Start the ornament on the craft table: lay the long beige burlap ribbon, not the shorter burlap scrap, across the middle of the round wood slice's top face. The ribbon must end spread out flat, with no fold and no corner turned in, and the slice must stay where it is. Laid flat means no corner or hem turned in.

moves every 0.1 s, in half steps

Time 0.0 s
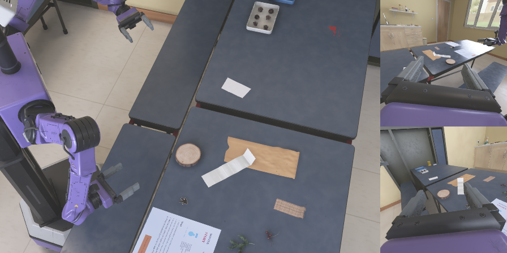C555 R437851440576507564564498423094e414769430 L440837600556507418418512445094e339788637

hold
hold
Re485494489
Re474488481
R512496500499504502496
R535490499500512504500
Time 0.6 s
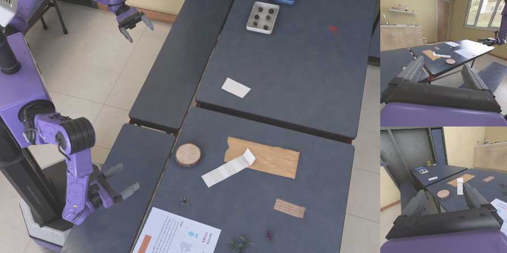C555 R438851440577507563563498423090e412768428 L440837600556507418418512445094e339788637

R568484497501522507500e522478563
R601476495499532511500e540478605
R623474493499538513500e553484647
R632472493499542513500
R617478496500538512500
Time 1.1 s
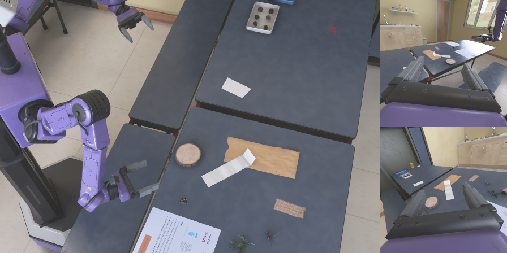C555 R457847439587514547547502412090e420764450 L440837600556507418418512445094e339788637

R588484499501528507500
R561490497500520504500
R546494496499516502500e499498543
R541494493499514502500e449446451
R540494497501512503500e406416372
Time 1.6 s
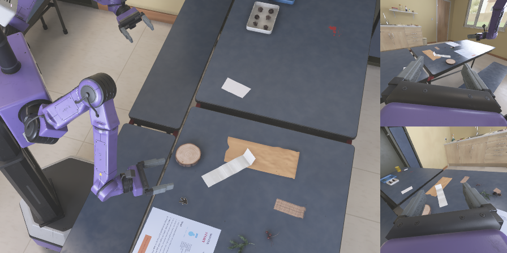C555 R472844438593517532532504405090e423765467 L440837600556507418418512445094e339788637

R542494498502512505500e380418333
R563490498501516507500e372448328
R592486499500524509500e398478363
R618480497499528511500e440498411
R629476499499530513500e484506463
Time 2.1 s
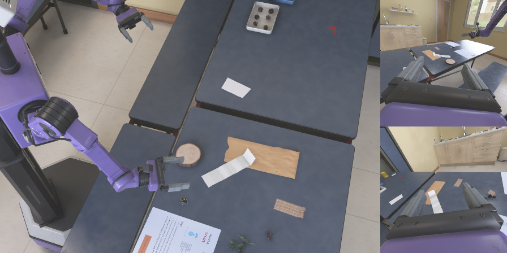C555 R490841437596521517517505402090e401755436 L440837600556507418418512445094e339788637

R632474498499530513500e516508500
R630472497500528512500e536510525
R629474494501526510500e549516536
R631474495500524509500e553524532
R633474496498524508500e556534520
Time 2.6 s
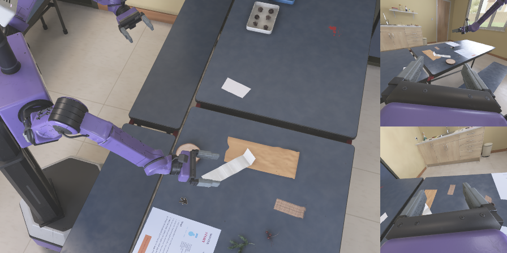C555 R517836436596528499497506400090e407758438 L440837600556507418418512445094e339788637

R632474498498522508500e557540513
R630474497499520506500e561546518
R629474499499518506500e567552528
R629474499500516504500e571560542
R632474498500514504500e574568560
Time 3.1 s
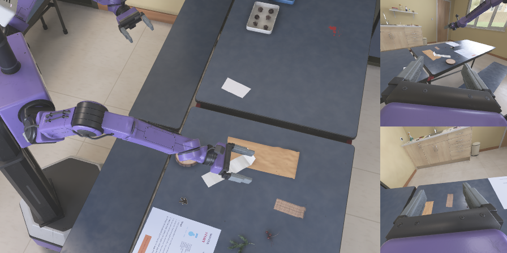C555 R545830435594533486483506402090e420767442 L440837600556507418418512445094e339788637

R631474495498512503500e580582583
R630474492498512503500e584606613
R609476501e575618613
R586478514e559622590
R554486526e536594554
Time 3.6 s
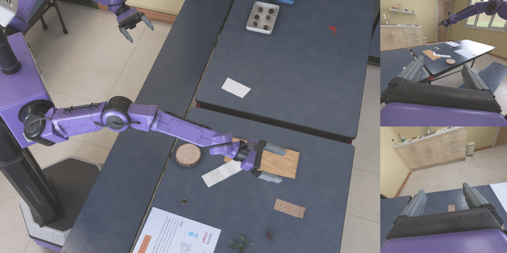C555 R567825433592535480477506403090e436788461 L440838600556507418418512445094e339788637

Re518554526
hold
hold
hold
hold
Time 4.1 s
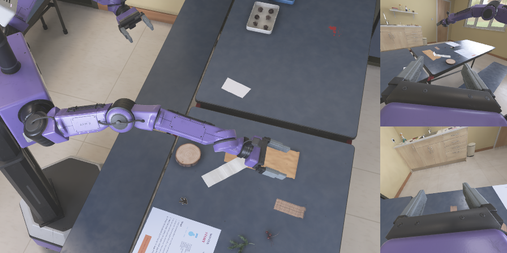C555 R570825435592534480477505403090e438794464 L440837600556507418418512445094e339788637

R500500500
R500500500
R500504500 L498502499
R500512500e500512500 L500510500e500512500
R500522500e500522500 L500522500e500522500
R500534500e500534500 L500534500e500536500
R500544500e500542500 L500546500e500544500
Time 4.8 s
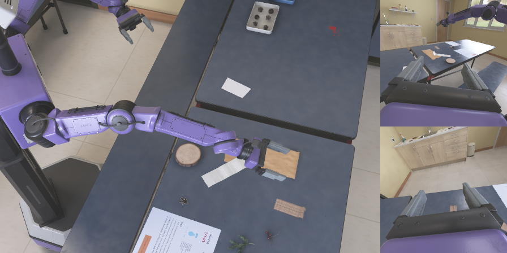C555 R570828435592534480477505403090e438797464 L440840600556507418418512445094e339791637

R500554500e500550500 L500556500e502552501
R500560500e501552498 L500560500e502556501
R500558500e501550498 L500556500e502552501
R500550500e501546498 L500550500e500548500
R500544500e500544500 L499544502e500544500
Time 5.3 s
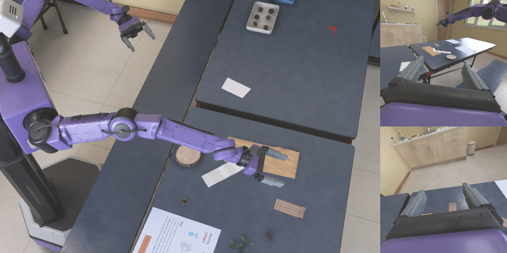C555 R570840435592534480477505403090e438808464 L440852600556507418417512445094e340801638

R497540501e500542500 L499540502e498542499
R499548502e500548500 L499548502e500548500
R499550502e500550500 L500550500e500550500
R500550500e500552500 L500550500e500550500
R500548500e500552500 L500548500e498550499
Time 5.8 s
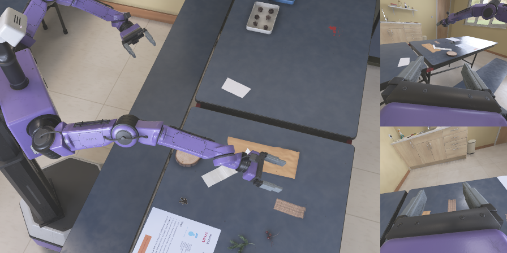C555 R570850435592534480477505403090e438817464 L440862601556507418418512445094e340811638

R500550500e500554500 L498550499e498552499
R500554500e500556500 L498556499e500556500
R500554500e500554500 L500554500e500554500
R500552500e500552500 L500552500e500554500
R500552500e500552500 L500552500e500552500
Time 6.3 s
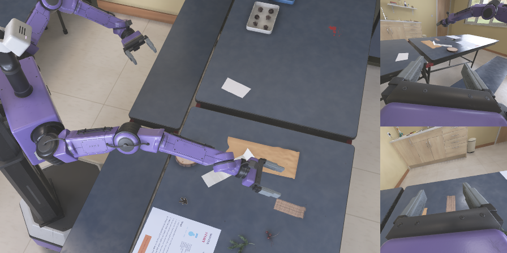C555 R570861435592534480477505403090e438829464 L440873600556507418418512445094e340822638

R498550499e500550500 L500550500e500552500
R498552499e500552500 L500554500e500552500
R500554500e500554500 L500554500e500554500
R500554500e500554500 L500554500e500552500
R500552500e500552500 L500552500e500552500
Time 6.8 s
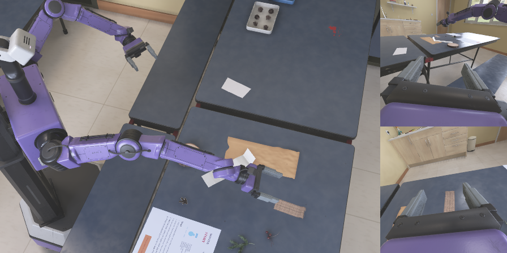C555 R570872435592534480477505403090e438840464 L440884600556507418418512445094e340833638

R500550500e500550500 L500548500e500550500
R500546500e500548500 L500546500e500548500
R500546500e500548500 L500546500e498546499
R500548500e500548500 L500548500e500548500
R500546500e500548500 L498548499e500548500
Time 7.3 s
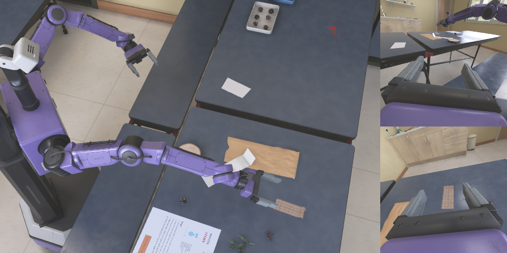C555 R570881435592534480477505403090e438850464 L440893600556507418418512445094e340844638

R500544500e499546502 L498544499e498546499
R500538500e499544502 L500538500e497542498
R500528500e499536502 L500528500e497534498
R500516500e499524502 Le497522496
Re497512501
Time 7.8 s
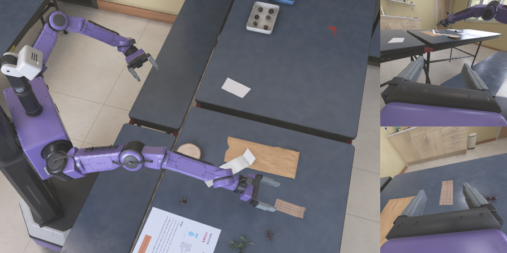C555 R570889435592534480477505403090e438858464 L440901600556507418418512445094e339851637

hold
hold
L500502500
hold
hold
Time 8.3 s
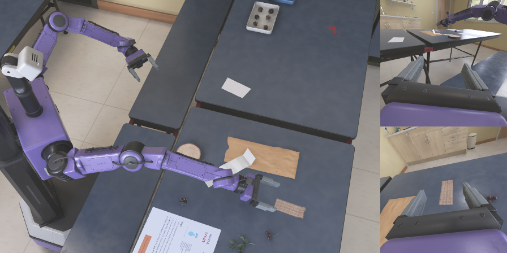C555 R570889435592534480477505403090e438859464 L440901600556507418418512445094e339852637

R500516496500498500460
R504530493500498500460
R506546490500498500460
R509552489500498500470
R509552489
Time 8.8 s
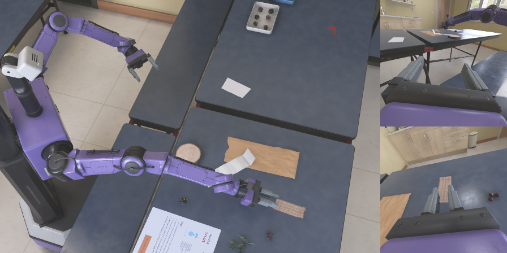C555 R570895434592534481478505403024e439863461 L440902600556507418418512445094e339852637

R508546490
R504536493
R502528497
R500520500
R500516500
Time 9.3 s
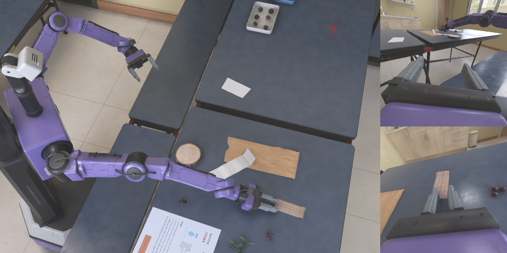C555 R571903433592534481479505402024e440870459 L440901600556507418418512445094e339852637

hold
hold
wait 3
R500506500
R500508500
hold
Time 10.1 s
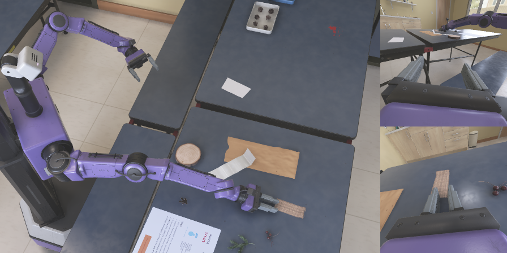C555 R571904433592534481479505402024e440871459 L440901600556507418418512445094e339852637

hold
R503506504
R504504509
R507504513
R506504517
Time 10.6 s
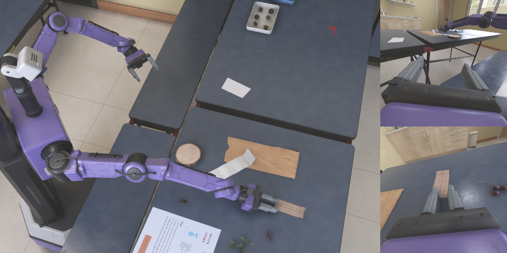C555 R572904433592534481478505403024e440872459 L440901600556507418417512445094e339852637

R507500516507498499500
R505496512513498498500
R506494510515498497500
R504492509514500496500
R503490506511500497500 L500500500
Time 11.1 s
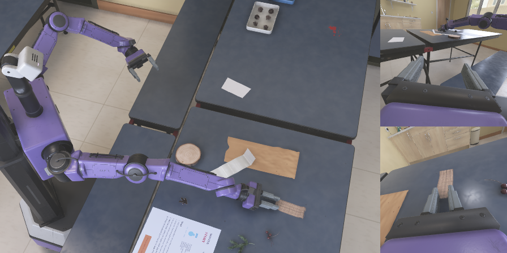C555 R573903435593534484479512403024e440873459 L440902600556507418418512445094e339852637

hold
R499500490500500500500
R496510479493500501500
R496510479492500502500
hold
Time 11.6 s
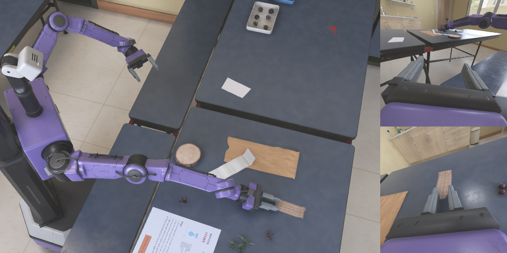C555 R572903434593534484479512403024e440872458 L440902600556507418418512445094e339852637

hold
hold
hold
R500500500500500500476
hold
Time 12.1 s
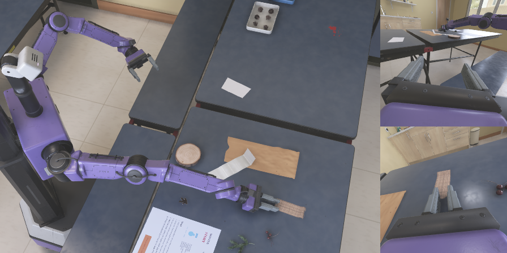C555 R572904433593534483479511403006e440873458 L440902600556507418417512445094e339852637

R500500500
hold
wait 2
R498494499505500498500
R500486500511500497500
R497476501515500497500
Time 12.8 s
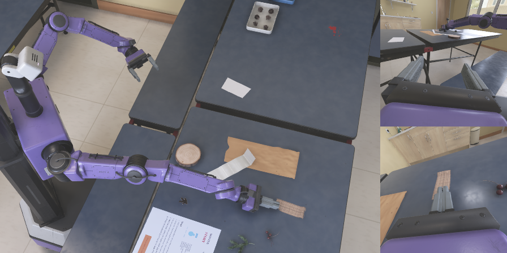C555 R572903433593534484479513403001e440872457 L440902600556507418418512445094e339852637

R496468500517500498500
R484468500515500502500
R466470499511500504500
R437480502509498509500
R409488507506494515500
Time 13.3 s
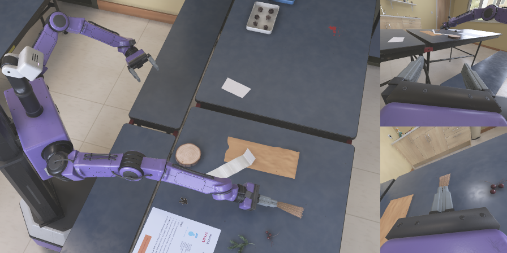C555 R569898432593535487478522405001e437857453 L440902600556507418417512445094e339852637

R391496510505492519500
R385502509504492521500
R384508502503494523500
R387514494502496522500
R398522489497498517500
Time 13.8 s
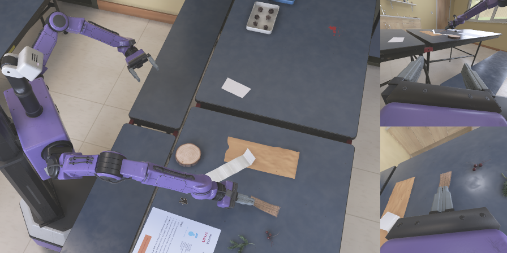C555 R545897434588548493480522405001e422834441 L440902600556507418417512445094e339852637

R416532487491500511500e452470455
R441538487489500508500e470490460
R463536488488500505500e485500473
R482524492491500504500e495502488
R491512495496500503513e499502497
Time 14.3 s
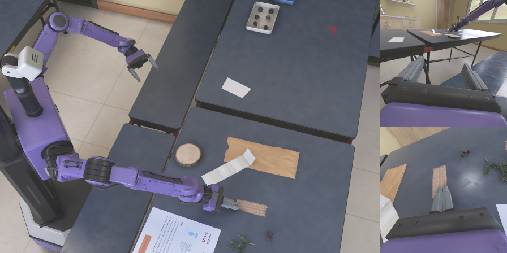C555 R534903432585552490480515403001e415831433 L440902600556507418417512445094e339852637

hold
R496502495
hold
hold
hold
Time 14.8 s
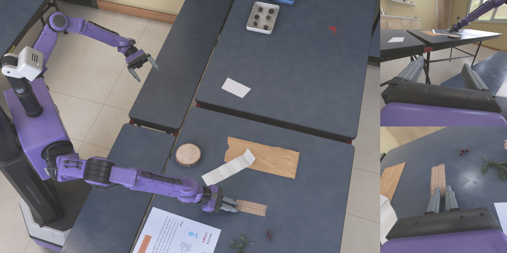C555 R533904432585552490479514403014e415831433 L440902600556507418417512445094e339852637

R504500493489500503516
R509500489479500504500
R513504484474502506500
R514506487476502505500
R510506490485500503500
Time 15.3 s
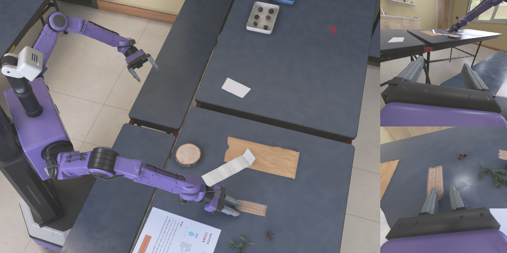C555 R535904430583553483479501402030e418830442 L440902600556507418418512445094e339852637

R501504489
R494506485496500500500
R488506480
R483506477
R480506478
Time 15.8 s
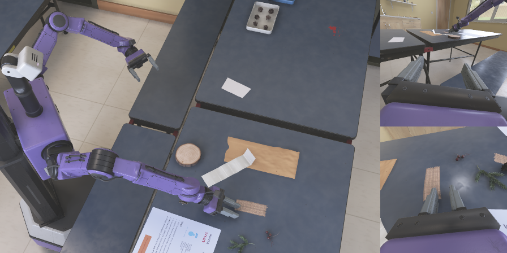C555 R533904427583552481479498402030e417830440 L440902601556507418418512445094e339852637

R483496481502500501500
R488488489503500502500
R494486494
hold
R498494499
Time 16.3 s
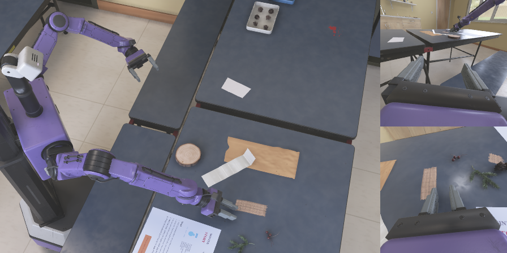C555 R531902425583553482479500402030e415828439 L440902600556507417417512445094e339852637

hold
hold
hold
Re499502490
Re495508476
R500500500e492514461
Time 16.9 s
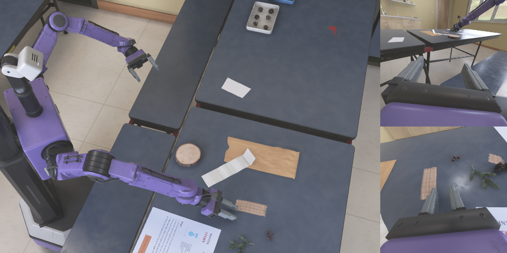C555 R531902425583553482479500402030e415828437 L440902600556507418418512445094e339852637

R500500500e489522450
Re487528440
R499500502500500500540e486536435
R506494506502502505540e499520469
R516488511502504513540
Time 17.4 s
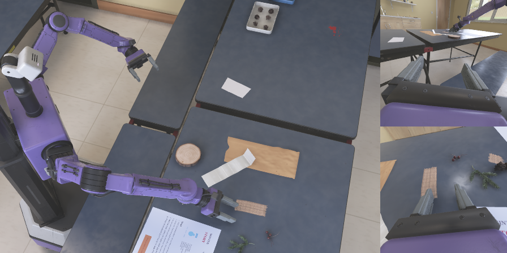C555 R531902425582554482479500402068e412833427 L440902600556507418418512445094e339852637

R531474522500506521522
R542466532502506526500
R547462540501506531500
R547464540504506534500
R541468534503504531500
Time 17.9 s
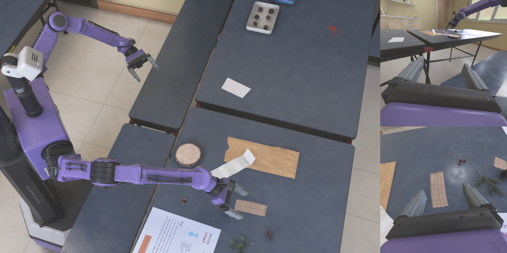C555 R540895431571568479474497404090e420836435 L440902600556507418418512445094e339852637

R532472529503502527500
R519482520502500517500
R510490510
R503496504501500503500
hold
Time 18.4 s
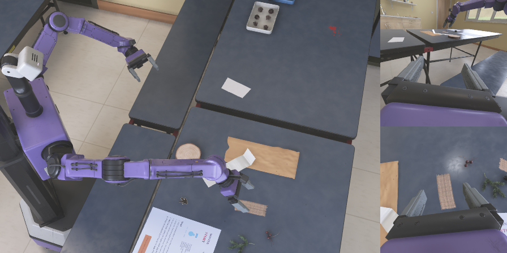C555 R544892435561576479474495404090e427842441 L440902600556507418418512445094e339852637

hold
R500500500
R503504499500500500460
R508516502500500500460
R518530505500500500460
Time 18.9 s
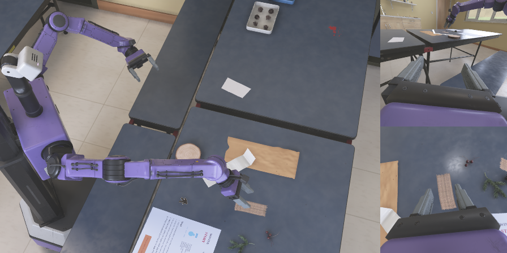C555 R545893435561577479474495404048e427842441 L440902600556507418418512445094e339852637

R526542507500500500470
R530548508
R528548507
R524542506
R515534506
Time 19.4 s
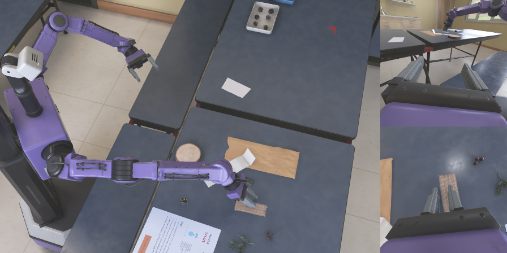C555 R550902436561577479473495404024e433851446 L440902600556507418418512445094e339852637

R507526504
R502520501
R498514499
R499512497
hold
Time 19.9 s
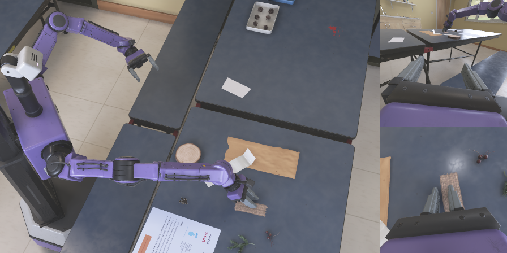C555 R551905437562576479473495404024e434853446 L440901600556507418418512445094e339852637

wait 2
R498510495
R497508489
R495508484
R495508481496500503500
R495504481492500502500
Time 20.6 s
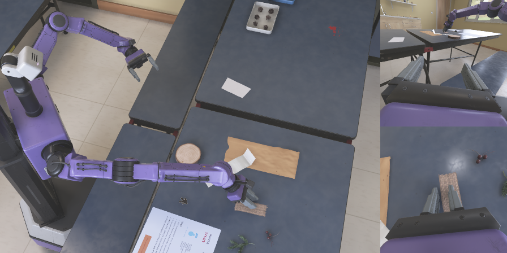C555 R550905436562576480474496404025e433852445 L440902601556507418418512445094e339852637

R496498482488500505500
R496496482485502506500
R497494485485502506500
R499494490486502504500
R498494495
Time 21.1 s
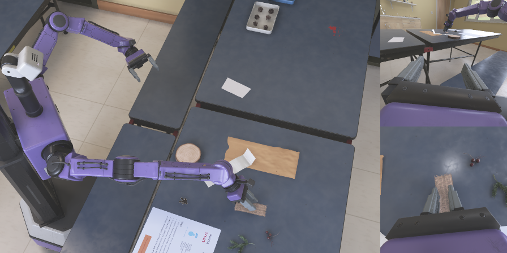C555 R550903433559576473474487404024e434852447 L440902600556507417417512445094e339852637

R501504503499500502500
R504512514507500499500
R505510516508500498500
hold
R502504505
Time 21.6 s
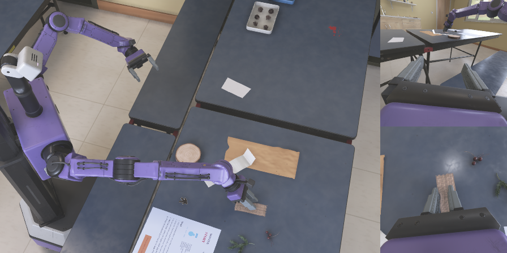C555 R550904435560576475473489404024e434853447 L440901600556507418418512445094e339852637

R502504505
hold
hold
R503504504500500500476
R501504503
hold
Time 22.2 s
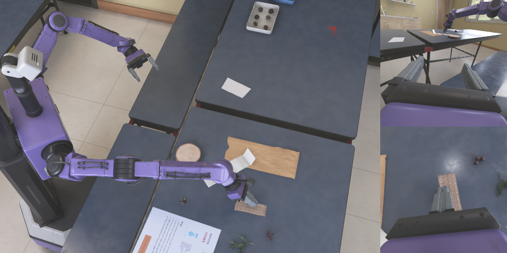C555 R550905436560576475473489404001e434853448 L440902601556507418418512445094e339852637

hold
R499502497
L501500498
hold
R498502495
R499502497
hold
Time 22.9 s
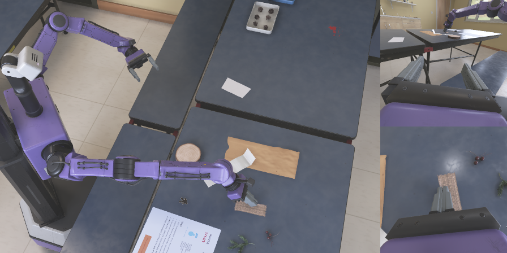C555 R550905436560576475473490404001e434852447 L440902601556507418417512445094e339852637

R499500497499500502500
R499494497491500504500
R500484496481500505500
R498472487476500507500
R496460479476500507500
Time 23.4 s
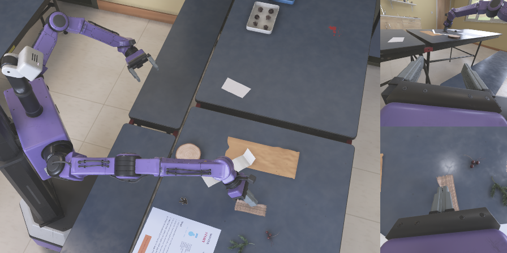C555 R550902434558575468474480406001e435853450 L440902600556507418417512445094e339852637

R492456473484500505500
R492450470
R491440472500500500500 L500500500
R487428482505500498500
R468430512508496498500e463434477
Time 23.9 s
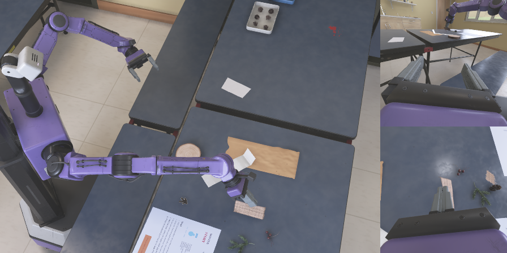C555 R548890429557575466474477406001e433849449 L440902600556507418418512445094e339852637

R443442544508494498500e440404471
R422464573505490498500e426392472
R411482586504490500500
R409496593502490501500
R410502596502490501500
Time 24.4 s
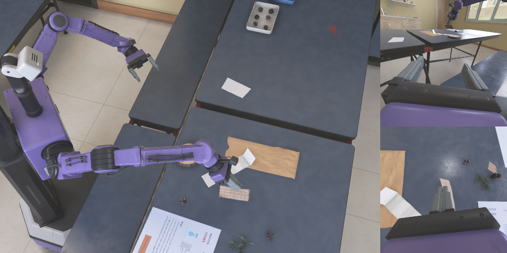C555 R533884445561575472480480404001e419830444 L440902600556507418417512445094e339852637

R409502598502490501500
R409502598502490501500e440444513
R409502598502490501500e442450518
R410502596502490501500e445454520
R409502598503490502500e447460521
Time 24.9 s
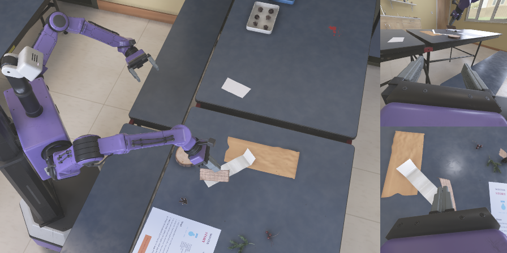C555 R514884465563574477487481403001e407818447 L440902600556507417417512445094e339852637

R410502596503488502500
R410502596502488501500
R410502599502488501500
R410506599501488503500e478492490
R412510595501490503500e505512459
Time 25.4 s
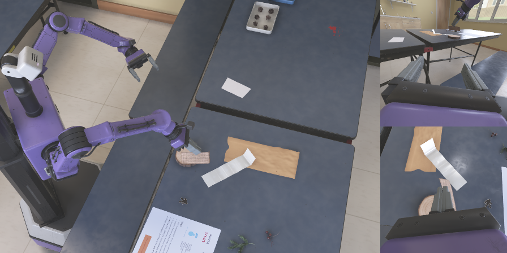C555 R496885485564575483495482402001e397812450 L440902601556507418417512445094e339852637

R434518573502492501500e519520458
R460524547
R483522523
hold
R496506503
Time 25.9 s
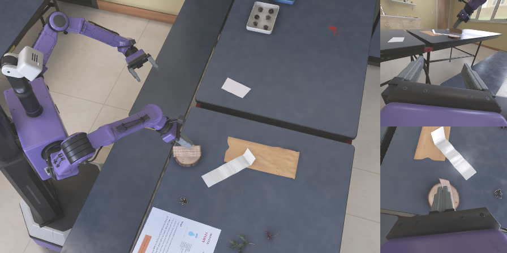C555 R489888493564575485498483402001e399814445 L440902600556507418418512445094e339852637

hold
hold
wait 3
R503510499497500501500
R504520500496500500500
R505526498495500502500
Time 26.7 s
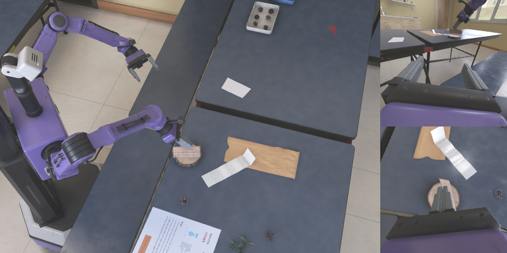C555 R489890493564575485498482402001e400814446 L440902600556507418418512445094e339852637

R505528498493500501500
R503528504491500500500
R501530510487500499500
R500530516487500499500
R500530516
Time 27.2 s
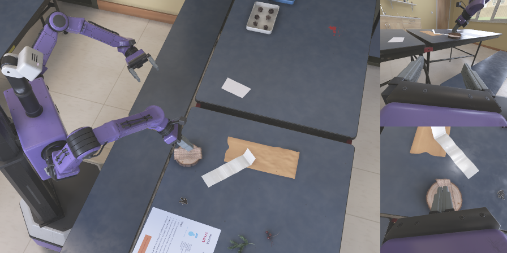C555 R490896494564574479498475403001e403814452 L440902600556507418418512445094e339852637

R499526513
R500522509502500501500
R500514504504500500500
R501508503506500501513
R500504500
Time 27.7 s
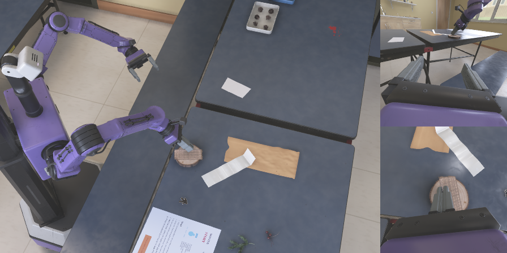C555 R490900496564574479498475403014e406815455 L440902600556507418418512445094e339852637

hold
hold
R500498500
R500492500503500499500
R503482499508500498508
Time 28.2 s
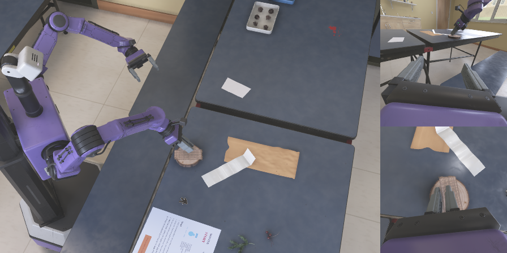C555 R490899496564574481498477403014e406816454 L440902600556507418418512445094e339852637

R510476494514500499500
R523476488519500499500
R539482483525498500500
R549492482528498499500
R549500482528500499500
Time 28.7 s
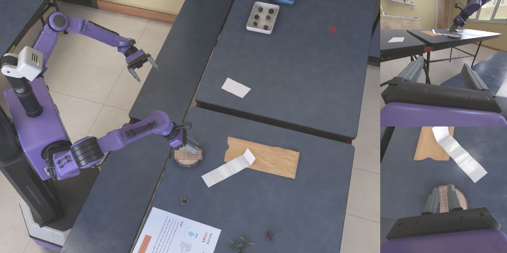C555 R496896493564576493498492400022e406818444 L440902600556507418418512445094e339852637

R541504484523500499500
R526504490
hold
R504500500
hold
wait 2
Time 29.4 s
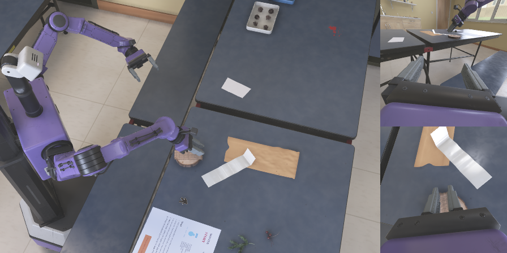C555 R500896492565576499498500400022e409822439 L440902600556507418418512445094e339852637

R501512498500500500490
R500524496
R500530496
R501526498e507502508
R500518500
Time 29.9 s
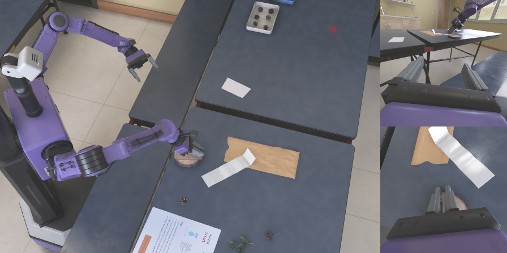C555 R501900491564576499498500400012e410823439 L440902600556507418418512445094e339852637

R500512500
hold
hold
R501502498
R499494497
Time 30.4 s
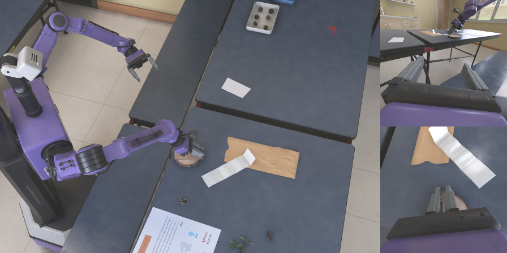C555 R501900492565576499498500400012e410823440 L440901600556507418418512445094e339852637

R498492499
R500492500
hold
hold
hold
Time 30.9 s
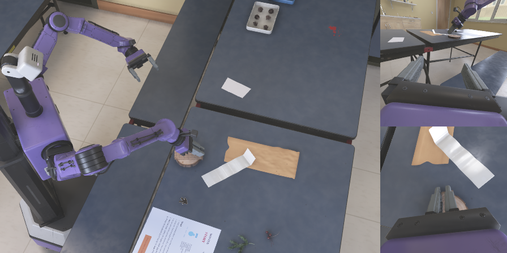C555 R501899491565576499498500400012e409823440 L440902600556507418418512445094e339852637

hold
R494480499500500500540
R487460499500500500540
R477442501500500500540
R468434500500500500525
R462434502e470498463
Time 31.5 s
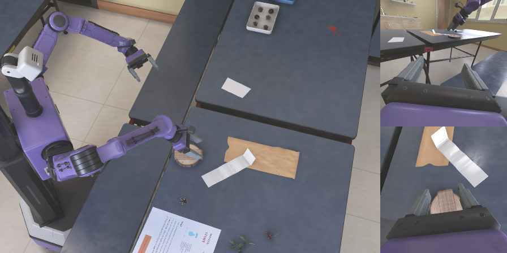C555 R498892491565576499498500400070e405820438 L440902600556507418418512445094e339852637

R461436501e492530436
R466446499e508548429
R474456497e514550442
R485474498e510532466
Re506516485
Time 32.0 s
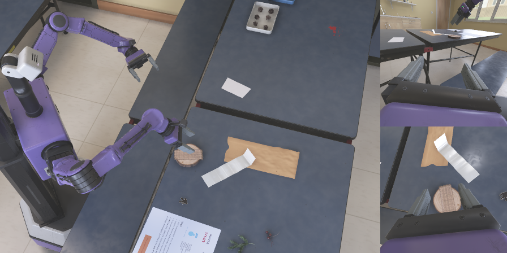C555 R491881491565576499498500400070e405827426 L440902600556507418417512445094e339852637

R497496501
hold
hold
hold
hold
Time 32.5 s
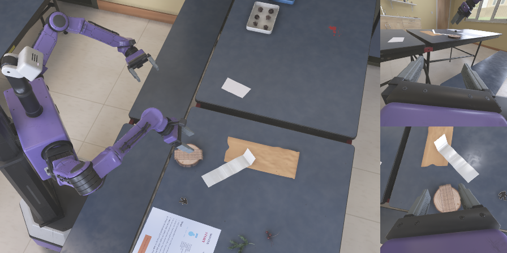C555 R491880491565576499498500400070e405828426 L440902600556507418418512445094e339852637

hold
hold
hold
hold
hold
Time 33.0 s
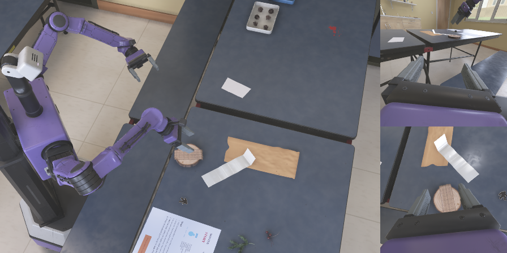C555 R491880491565576499498500400070e405828426 L440902600556507418418512445094e339852637

done
